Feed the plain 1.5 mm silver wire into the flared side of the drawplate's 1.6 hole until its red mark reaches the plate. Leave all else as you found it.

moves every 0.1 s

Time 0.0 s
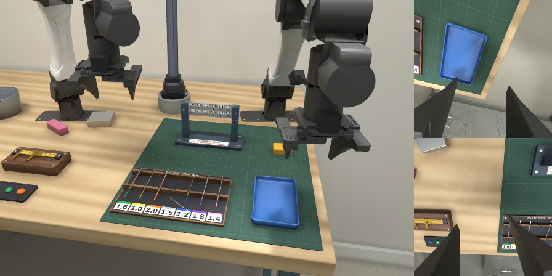C531 R451579421501600500600499499075 L546589375500600500600500500075

R500500500500500500494 L500500500500500500494
R504503501503502498500 L494500497500497500500
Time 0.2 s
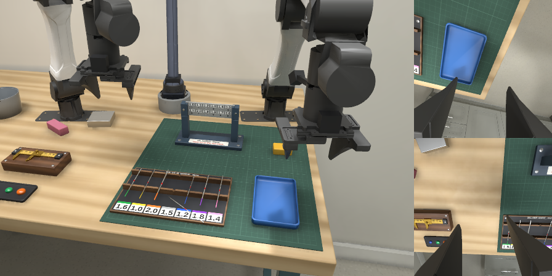C531 R451579421501600500600499499069 L546589375500600500600500500075

R510507502507504495489 L485501493499492501484
R520511504512508491500 L474503489498485502500
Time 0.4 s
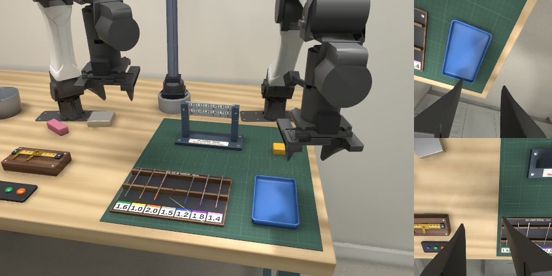C531 R453580421505600505600495496058 L543589373499600499600501506059

R528514505517511487489 L463505486498480503488
R533515505520513485500 L455507484498477503500
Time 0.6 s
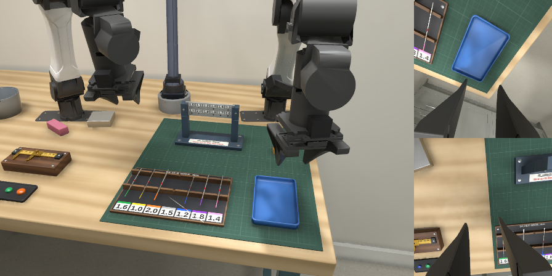C531 R458583422515598516598487488047 L535590371497600498598503519047

R536515504522514484488 L449509483498475503488
R535513502524516484500 L446512483499474504500
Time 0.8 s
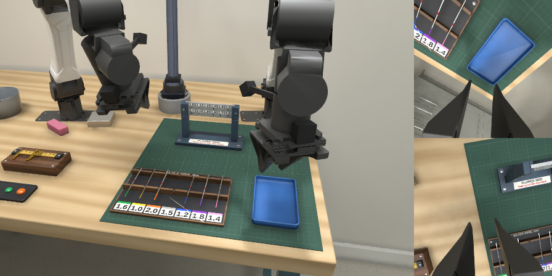C531 R465586423527592528595480476035 L526592368496600496594505535035

R531510499524516484489 L445515483499474504484
R527506496524516484500 L446518484500475504500
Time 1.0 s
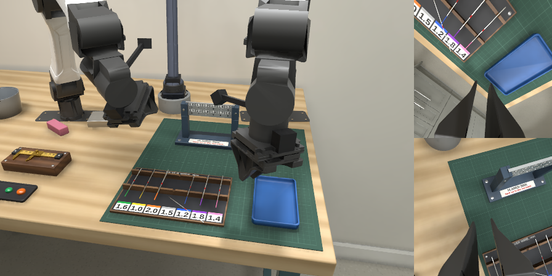C531 R469587423536586536591476466024 L518594365495600495588507546019

R525503494524516484489 L449522486502475504495
R522500491525516484500 L454525489503478503500
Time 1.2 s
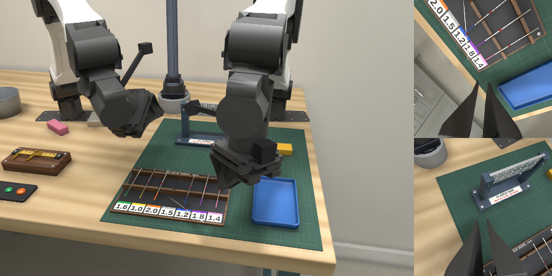C531 R475588422552572546582472450013 L506599362493600496577508563014

R519499488525516484500 L461527492504482502500
R516497484525515484500 L473525495504488500500
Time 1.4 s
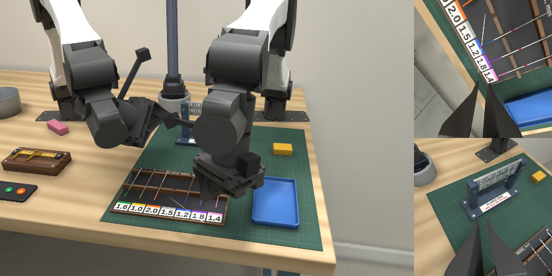C531 R479588419564559550574473438013 L500604361493600498570507571014

R513496482525515484500 L485521497503493500500
R509495481523514486500 L493514498502496500500
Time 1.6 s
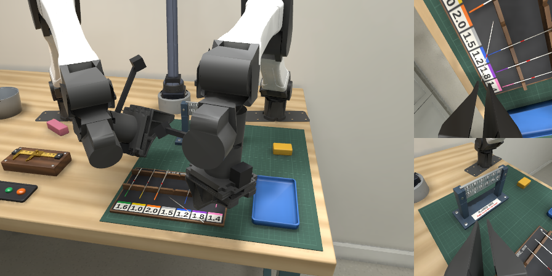C531 R481587416574543552565477428013 L498607361493600500567505574014

R505496483519512488500 L497508498
R503497487514508491500
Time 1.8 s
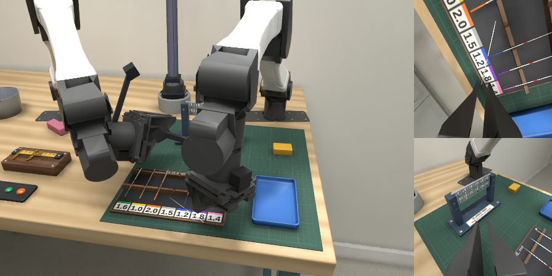C531 R482586413580532551558481421013 L497608361493600500567504574014

hold
hold
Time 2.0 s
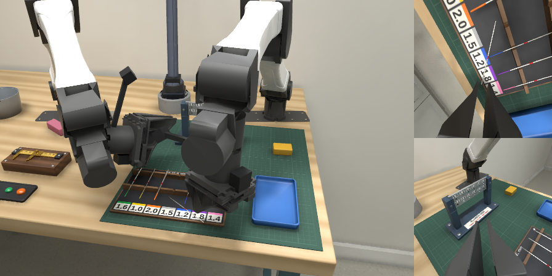C531 R482586412581528551556482419013 L497608361493600500567504574014

hold
L499504498501500500500
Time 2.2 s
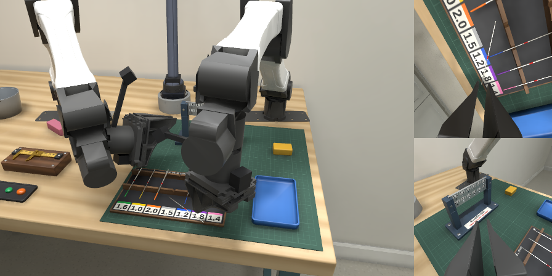C531 R482586412581528551556482419013 L497608361493600500567504574014

L498506498
L498507499501499499500
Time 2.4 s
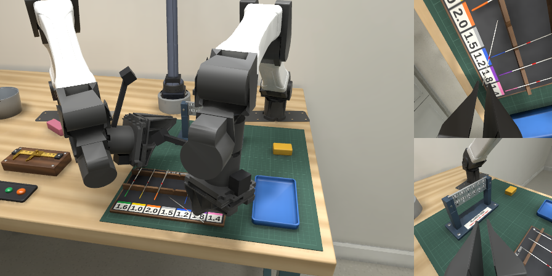C531 R482586412581528551556482419013 L497609360494600501567504574014

L499508499502499499500
L499509498
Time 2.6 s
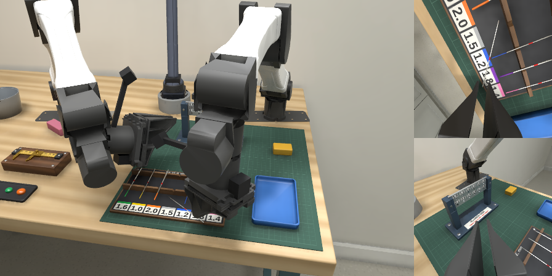C531 R482586412581528551556482419013 L497611360494600502566502575014

L499509499501500499500
L500509499
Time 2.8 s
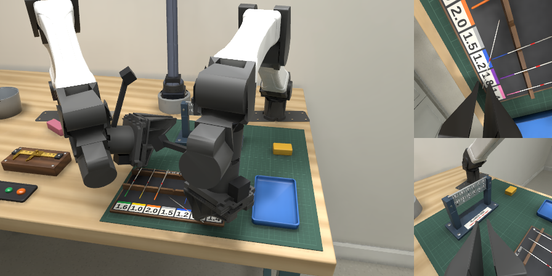C531 R482586412581528551556482419013 L497612360495600503567501575014

L500510500
L499507500
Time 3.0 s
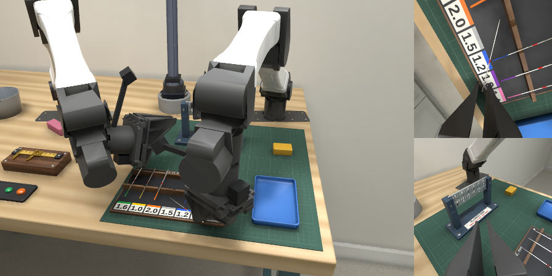C531 R482586412581528551556482419013 L497613360495600503567501575014

hold
L500504500501500500486
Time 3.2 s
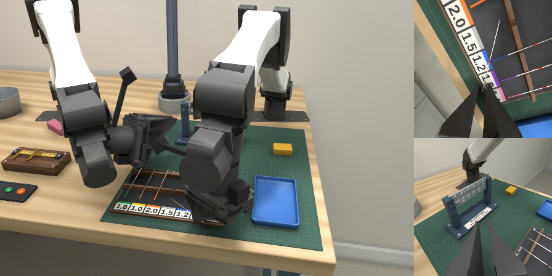C531 R482586412581528551556482419013 L497613360495600503567501575014

hold
hold
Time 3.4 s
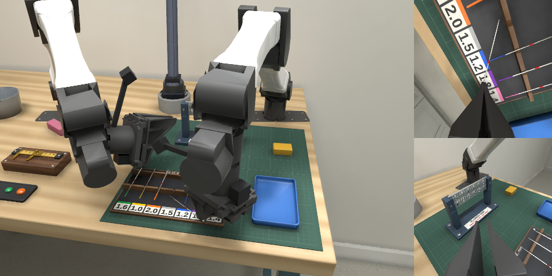C531 R482586412581528551556482419013 L497613361495600504567500574000

hold
hold
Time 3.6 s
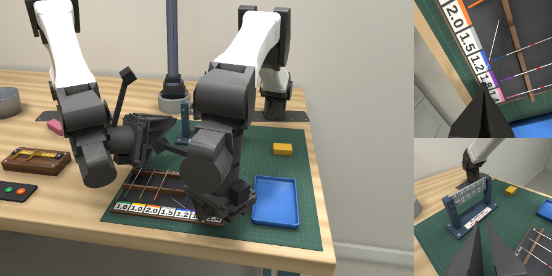C531 R482586412581528551556482419013 L497613361495600504567501574000

hold
hold
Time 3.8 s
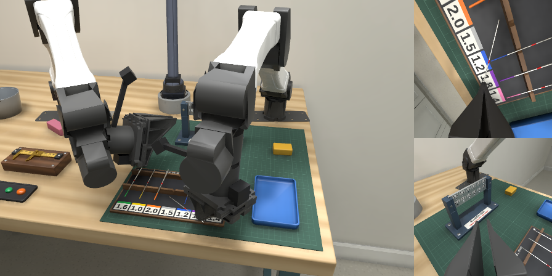C531 R482586412581528551556482419013 L497613360495600504567501574000

hold
L498502496498499501500
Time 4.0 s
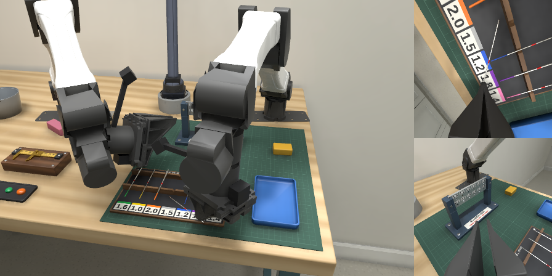C531 R482586412581528551556482419013 L497613360495600503567501574000

L497500494497499502500
L497498491496499503500
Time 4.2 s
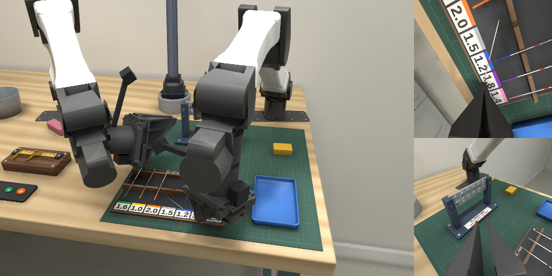C531 R482586412581528551556482419013 L496613360493600502566503575000

L497496491496500503500
L497492494496500503500
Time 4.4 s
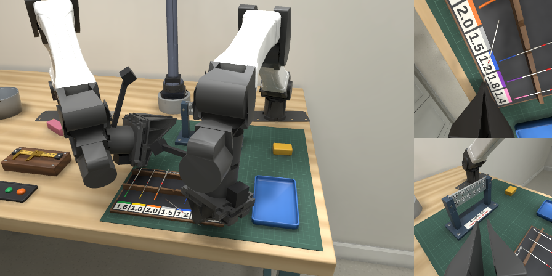C531 R482586412581528551556482419013 L496613358492600500566506575000

L498487497
L499478502497503502500
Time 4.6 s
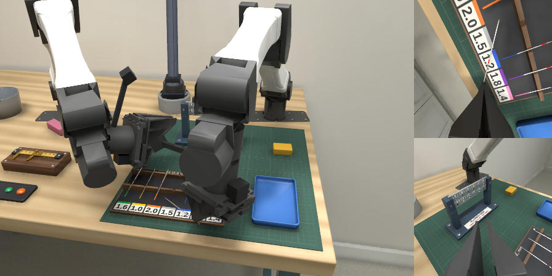C531 R482586412581528551556482419013 L496610357490600497566508575000

L500471508496507501500
L504467521496516500500
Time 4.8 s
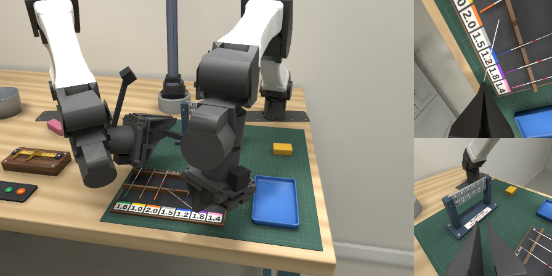C531 R482586412581528551556482419013 L496606358490599496569510572000

L508470534498525499500
L510477545501530497500
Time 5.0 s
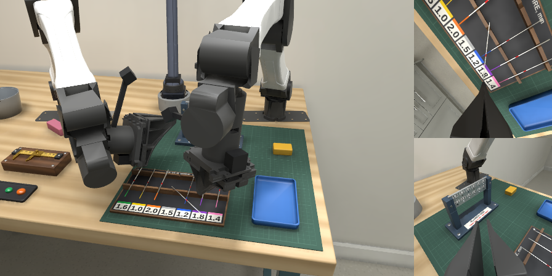C531 R482586412581528551556482419013 L497599365489599495582512557000

L511483549503532496500
L510489542503526496500
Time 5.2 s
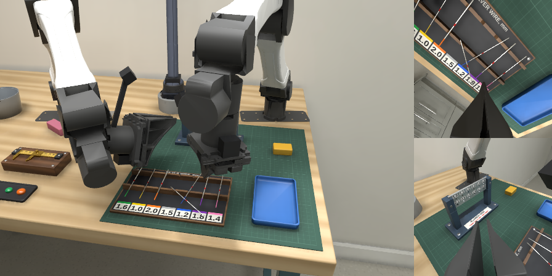C531 R482586412581528551556482419013 L499597372491600497590510544000

L507494525
L503498511501505499500
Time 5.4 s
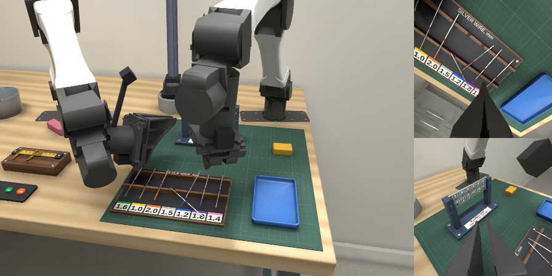C531 R482586412581528551556482419013 L500596378492600499594508533000

hold
hold
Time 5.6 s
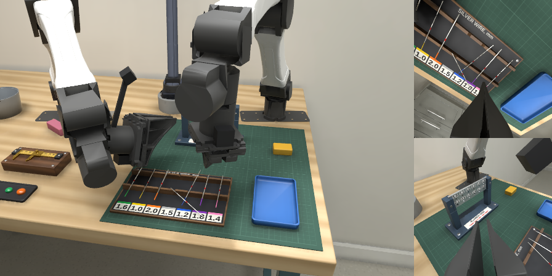C531 R482586412581528551556482419013 L500596379492600500594507532000

L501497499
hold
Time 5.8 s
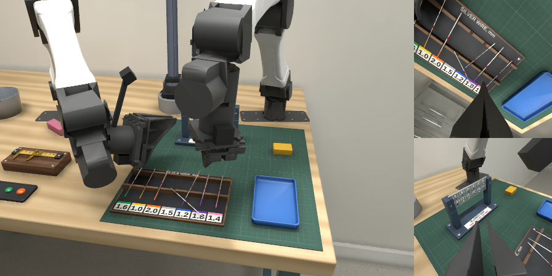C531 R482586412581528551556482419013 L500596378492600500594507532000

hold
R500500500500500500500 L500500500500500500500
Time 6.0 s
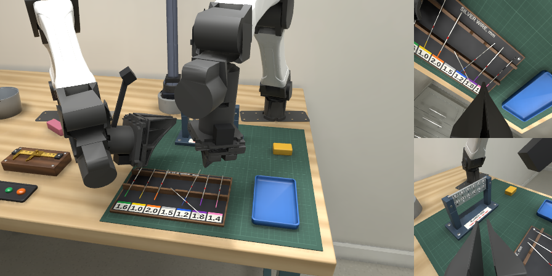C531 R482586412581528551556482419013 L500596378492600500594507532000

hold
hold
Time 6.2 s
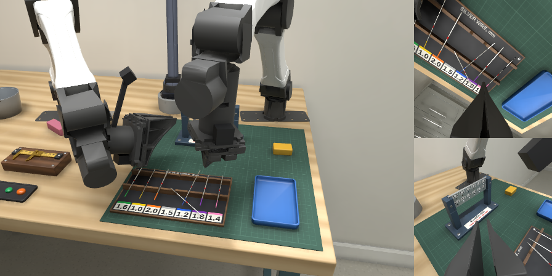C531 R482586412581528551556482419013 L500596378492600500594507532000

hold
hold
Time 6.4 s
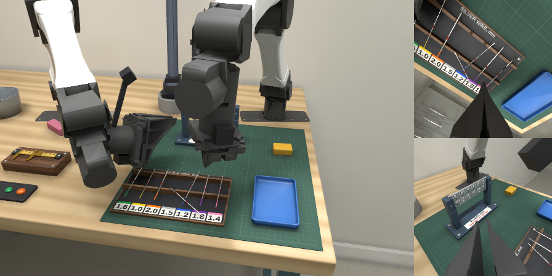C531 R482586412581528551556482419013 L500596378492600500594507532000

L499499495500495501510
L498499489500490501508
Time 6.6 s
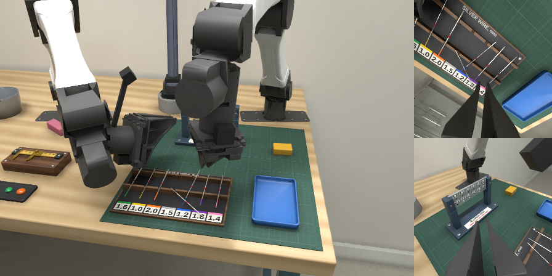C531 R482586412581528551556482419013 L500596377492600500593508536009

L497501482500484502500
L498504477501480502505
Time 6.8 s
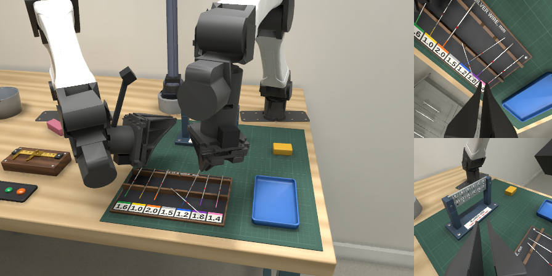C531 R482586412581528551556482419013 L499596374491600499589509546007

L498509474503477502500
L498515473504476502503
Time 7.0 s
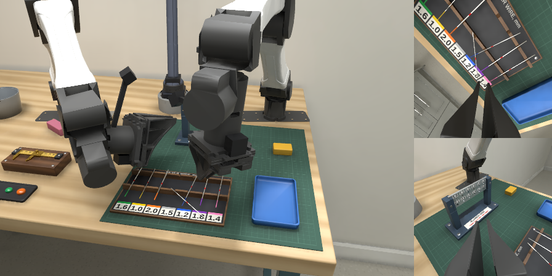C531 R482586412581528551556482419013 L499597370490600499583509555011

L499521477505479501500
L500522482505484499500
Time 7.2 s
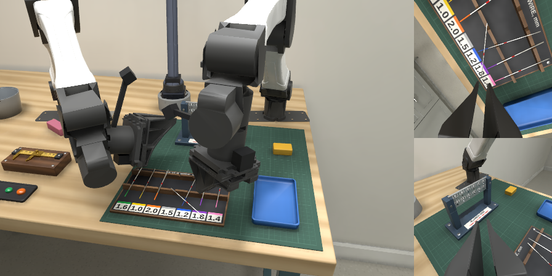C531 R482586412581528551556482419013 L499602365490599501572507569014

L500521489505490499500
L500517495504494499500
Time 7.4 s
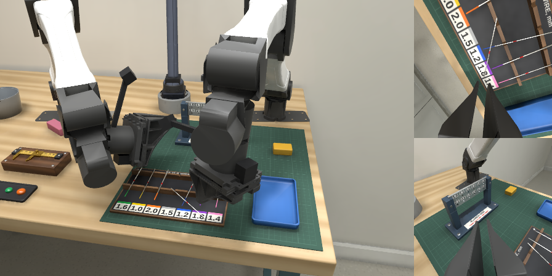C531 R482586412581528551556482419013 L499605363491600503569504572014

L500512499
hold
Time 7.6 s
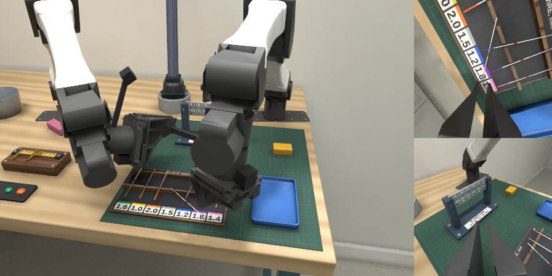C531 R482586412581528551556482419013 L499607363491599505567503574014

hold
hold
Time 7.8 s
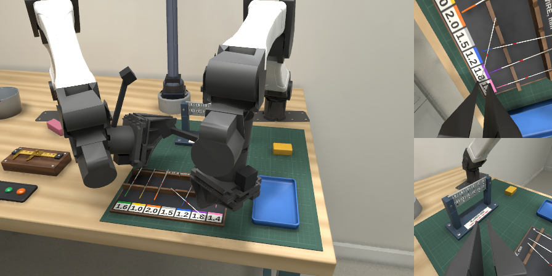C531 R482586412581528551556482419013 L499607363491599505567502574014

L498505499501500499500
L497507498501500498500
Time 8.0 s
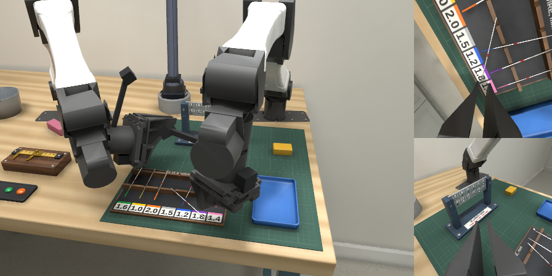C531 R482586412581528551556482419013 L499608363492599506568501574014

L498508498501500498500
L497508499501500498500
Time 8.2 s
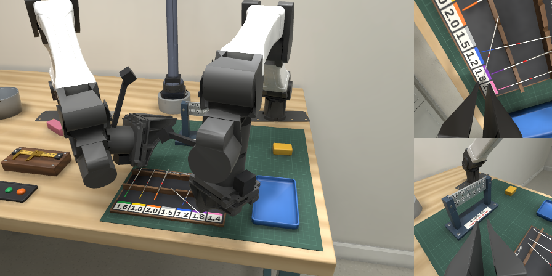C531 R482586412581528551556482419013 L498609363493600506568500573014

L498509500
L499508499
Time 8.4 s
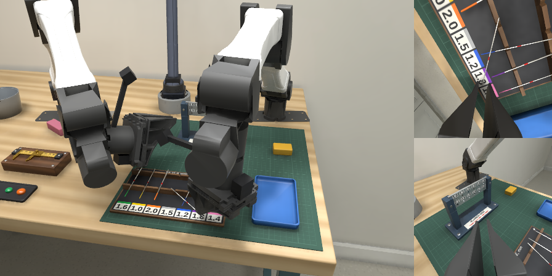C531 R482586412581528551556482419013 L498610363494600507568499573014

hold
L500505500
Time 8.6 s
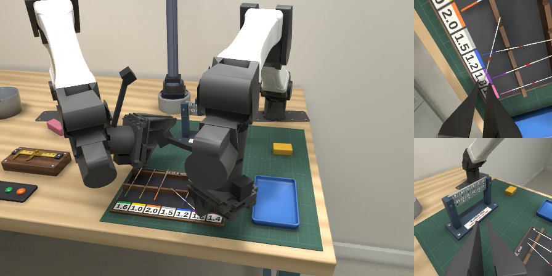C531 R482586412581528551556482419013 L498611362493600506568500573014

hold
hold
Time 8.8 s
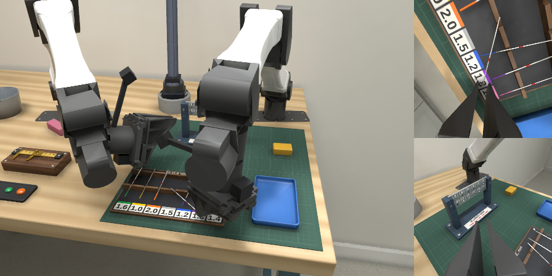C531 R482586412581528551556482419013 L498612363494600507568499573014

L499503500
L499505500
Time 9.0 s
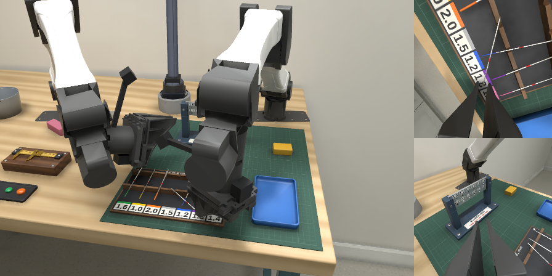C531 R482586412581528551556482419013 L498612363493600507568500573014

L499507500
L500508500
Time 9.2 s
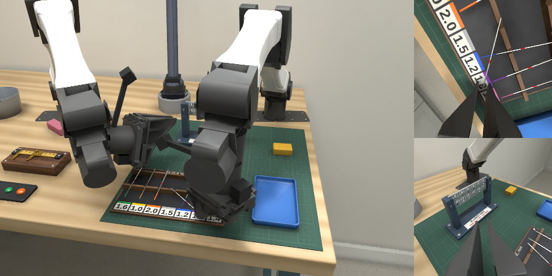C531 R482586412581528551556482419013 L498613363493600507568500573014

hold
hold
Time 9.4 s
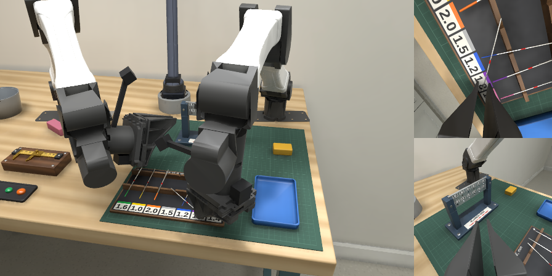C531 R482586412581528551556482419013 L498613363493600506568500573014

L500505500500500499486
hold
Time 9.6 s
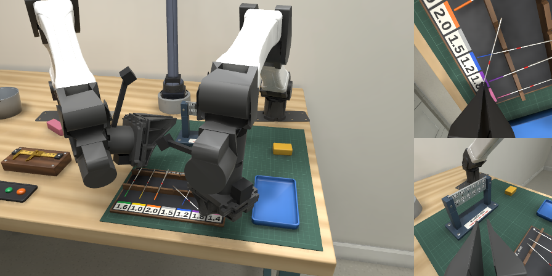C531 R482586412581528551556482419013 L498613364495600508568498573001

hold
hold
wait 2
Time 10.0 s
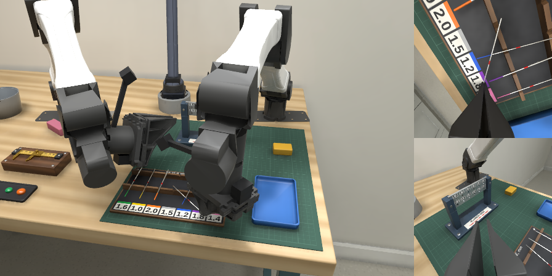C531 R482586412581528551556482419013 L498613364495600508568498573000

L497500495
L497495496497500501500
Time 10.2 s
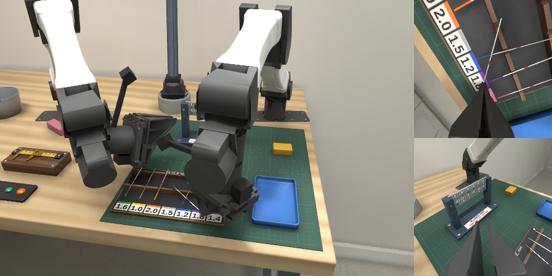C531 R482586412581528551556482419013 L498613364495600508568498573000

L497485499496502502500
L498474504495506502500
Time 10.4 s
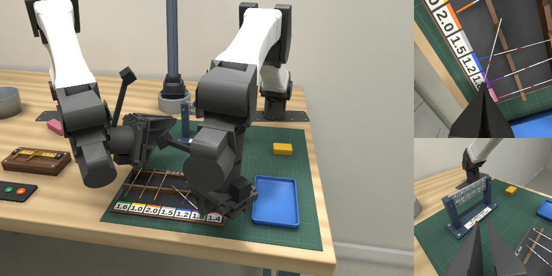C531 R482586412581528551556482419013 L498611363494600506569500572000

L501466514493515502500
L504465526494523501500
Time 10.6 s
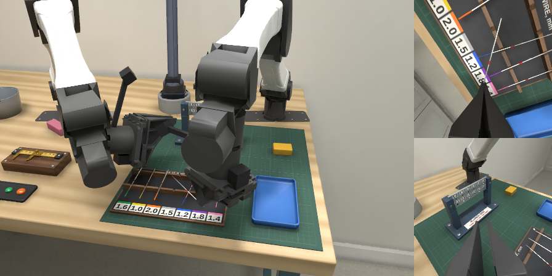C531 R482586412581528551556482419013 L498605365493600502574504567000

L507472536495529499500
L509480540496531498500
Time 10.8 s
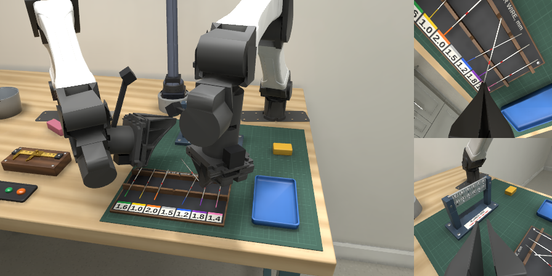C531 R482586412581528551556482419013 L498599371493600499585507552000

L513485543497531497500
L515489545498531497500
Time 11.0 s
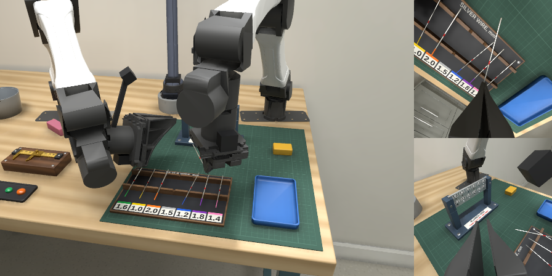C531 R482586412581528551556482419013 L500597379494600498594507534000

L517493549499531496500
L518498551499530496500
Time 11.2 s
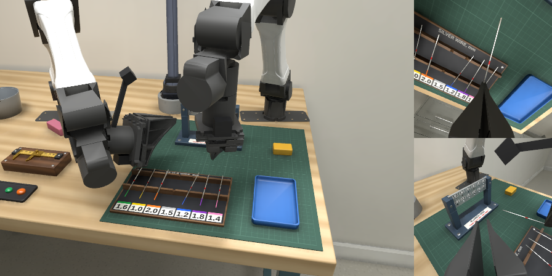C531 R482586412581528551556482419013 L503595388495600498599505514000

L517500547499524497500
L514500539499517498500
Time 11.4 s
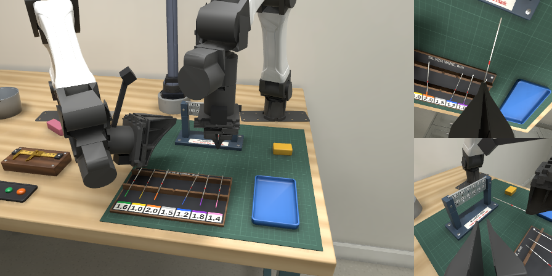C531 R482586412581528551556482419013 L506595395497600498600503500000

L508500526499510499500
L505500517
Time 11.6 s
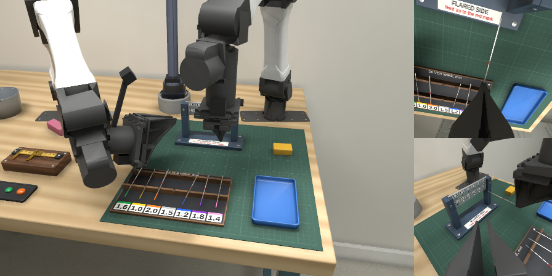C531 R482586412581528551556482419013 L508596402497600498600502491000

L502500508
L501499503499501500500
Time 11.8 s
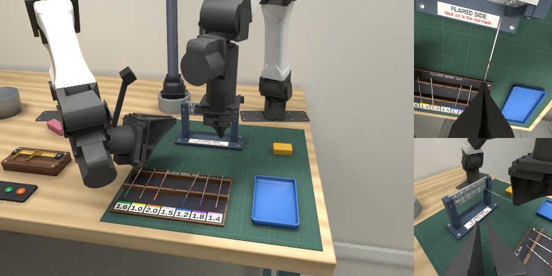C531 R482586412581528551556482419013 L509596405498600498599502488000

hold
hold
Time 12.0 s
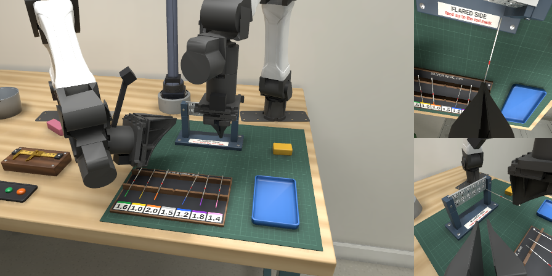C531 R482586412581528551556482419013 L509596405497600498599502488000

L503501500
L505503502
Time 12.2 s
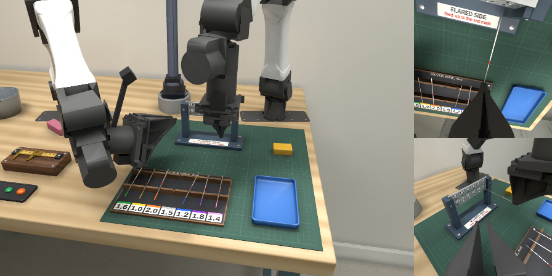C531 R482586412581528551556482419013 L510596405497600498599502488000

L504502504
L502501504
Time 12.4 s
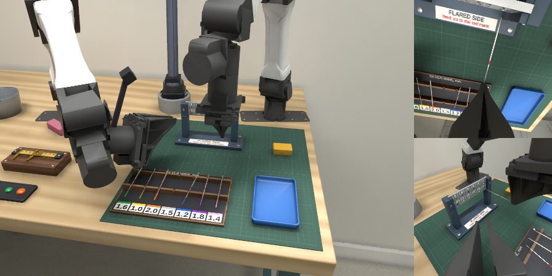C531 R482586412581528551556482419013 L510596406497600498599502488000

hold
hold
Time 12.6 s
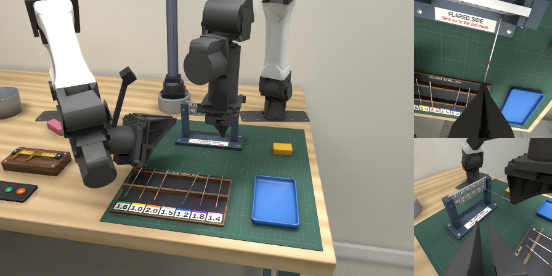C531 R482586412581528551556482419013 L510596407497600498599502488000

L500500500
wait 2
L500500500
L500499501
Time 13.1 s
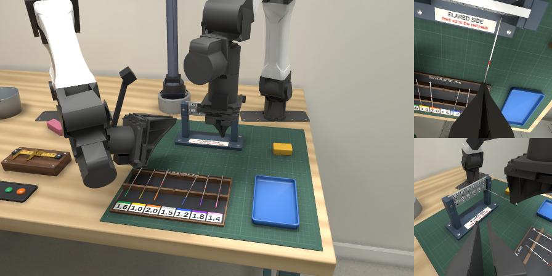C531 R482586412581528551556482419013 L510597407497600498599502488000

L500499501
L500499502
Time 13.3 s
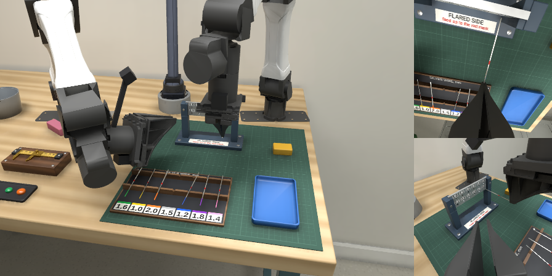C531 R482586412581528551556482419013 L510596407497600498599502487000

L500500503
L500500503
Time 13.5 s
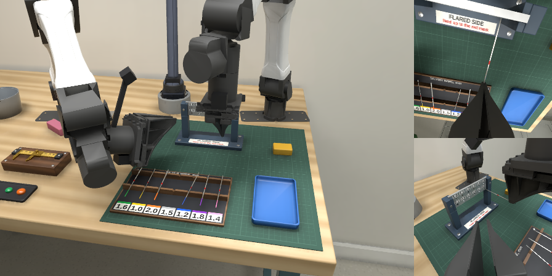C531 R482586412581528551556482419013 L510596408497600498599502487000

L501499503
L501499503
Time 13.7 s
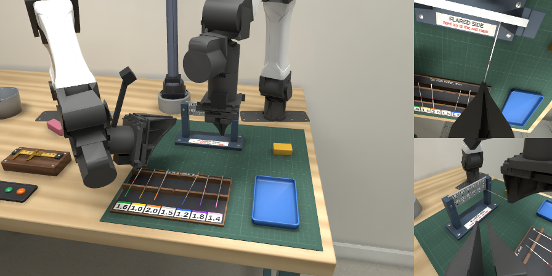C531 R482586412581528551556482419013 L510596408497600498599502487000

hold
hold
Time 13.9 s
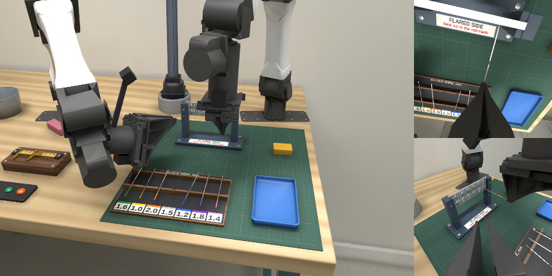C531 R482586412581528551556482419013 L510596409497600498599502487000

hold
L501500504
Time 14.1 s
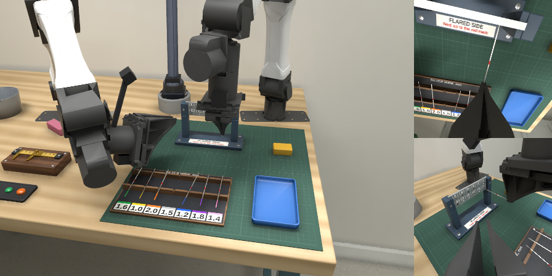C531 R482586412581528551556482419013 L510596409497600498599502487000

L501501507
L501501509
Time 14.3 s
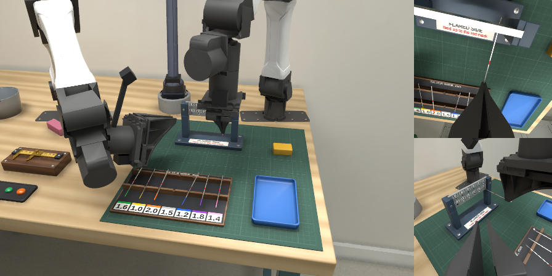C531 R482586412581528551556482419013 L510596410497600498599502487000

L501500510
L501500511
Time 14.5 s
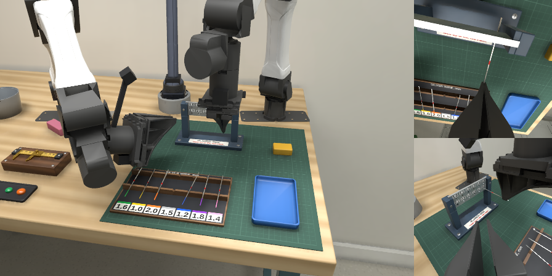C531 R482586412581528551556482419013 L511596412498600498599502487000

L501500512
L501500512
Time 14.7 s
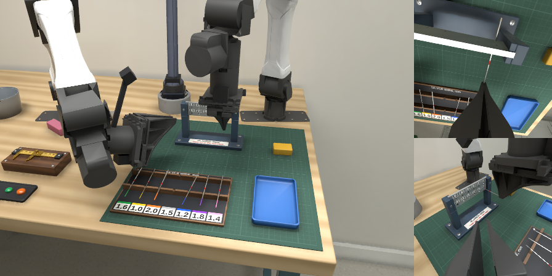C531 R482586412581528551556482419013 L511596414498600498599502487000

L500500511
L500500511500499500500
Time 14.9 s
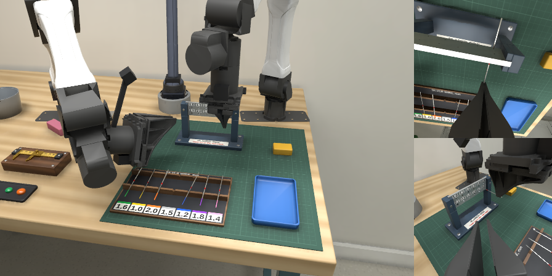C531 R482586412581528551556482419013 L512596417498600498599502487000

L500500510
L499500508
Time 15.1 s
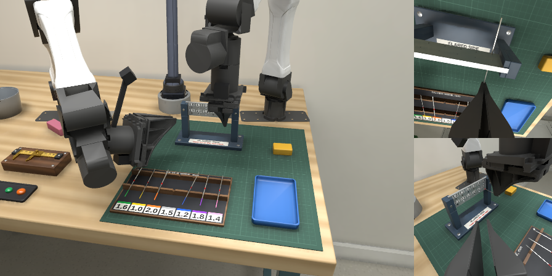C531 R482586412581528551556482419013 L512596419499600498599501487000

L499500507
hold
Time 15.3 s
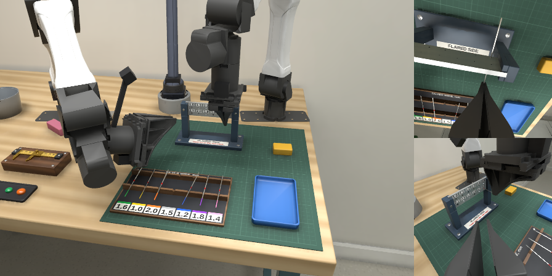C531 R482586412581528551556482419013 L512596420499600498599501487000

hold
L498500501
hold
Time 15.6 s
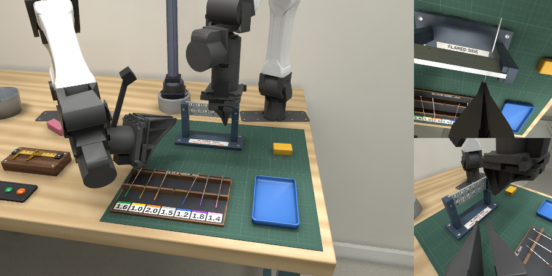C531 R482586412581528551556482419013 L512596420499600498599501487000

L498500501500499501512
hold
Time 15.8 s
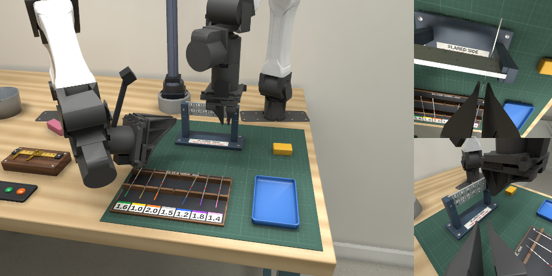C531 R482586412581528551556482419013 L512596420499600497599501486011

hold
hold
R500500500500500500506 L498499500
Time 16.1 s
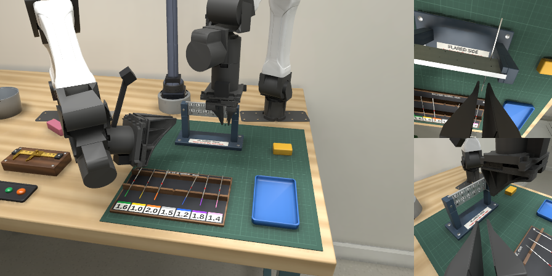C531 R482586412581528551556482419013 L512596420499600497599501487012

R499500498 L498496499
R497500497500500500512 L498491498500499501508
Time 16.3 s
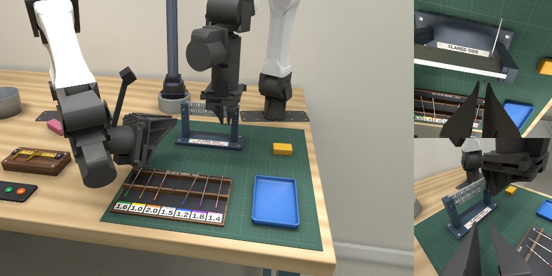C531 R482586412581528551556482419019 L512596420499600497599501487012

R495501495 L498484493
R494501495500500500506 L498479487501499501509
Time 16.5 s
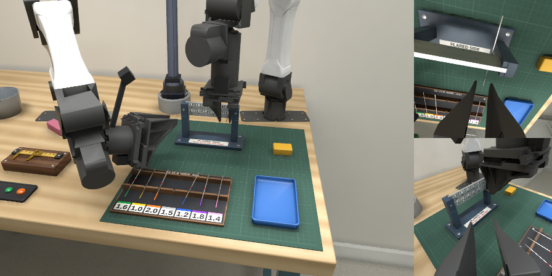C531 R481586411582528551556482419031 L512593419498600497599501487020

R494501494 L499477483
R494501494 L500476482501500500508
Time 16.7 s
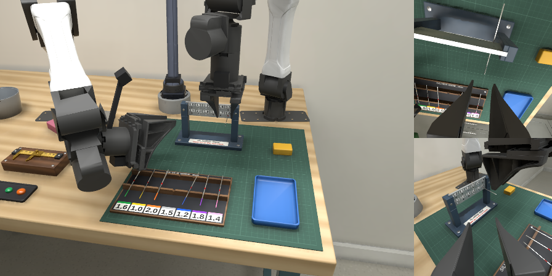C531 R480586410582528550556482419037 L512589415498600497599502488029

R495501495 L500476481
R497501497 L499477482
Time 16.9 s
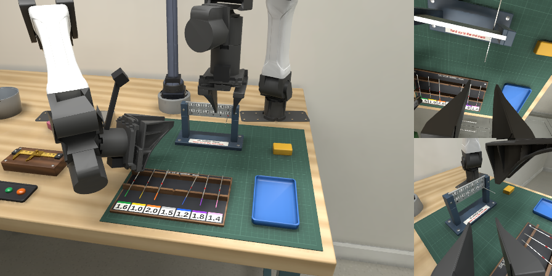C531 R479586409582528550556482419037 L512584412498600498599502488037

R498501499 L499484488
L500492495
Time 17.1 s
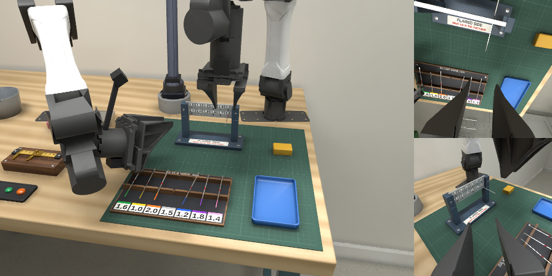C531 R479586409582528550556482419037 L511581409498600498599502488037

hold
hold
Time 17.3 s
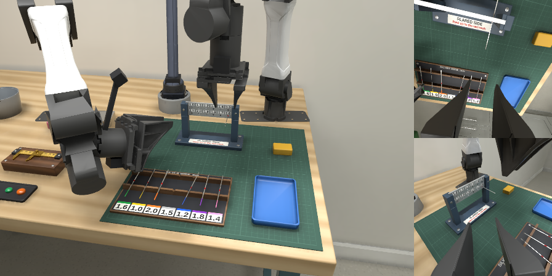C531 R479586409582528550556482419037 L512580409498600498599502488037

hold
hold
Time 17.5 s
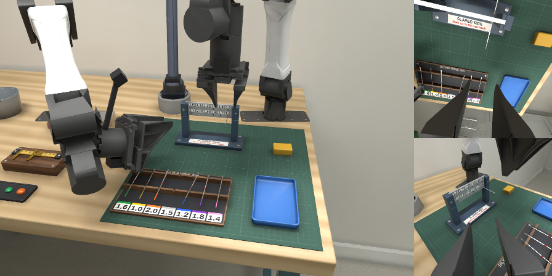C531 R479586409582528550556482419037 L512580409498600498599502488037

hold
hold
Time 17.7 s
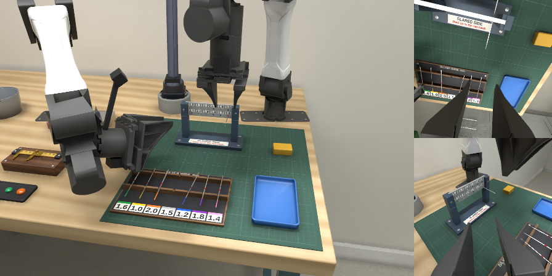C531 R479586409582528550556482419037 L512580409498600498599502488037

hold
hold
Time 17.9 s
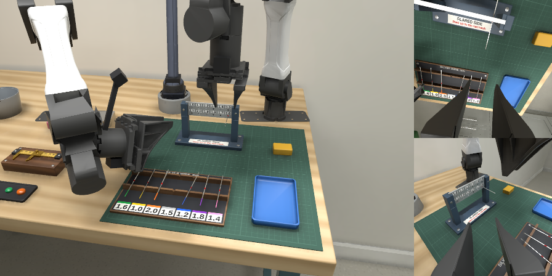C531 R479586409582528550556482419037 L512580409498600498599502488037

done
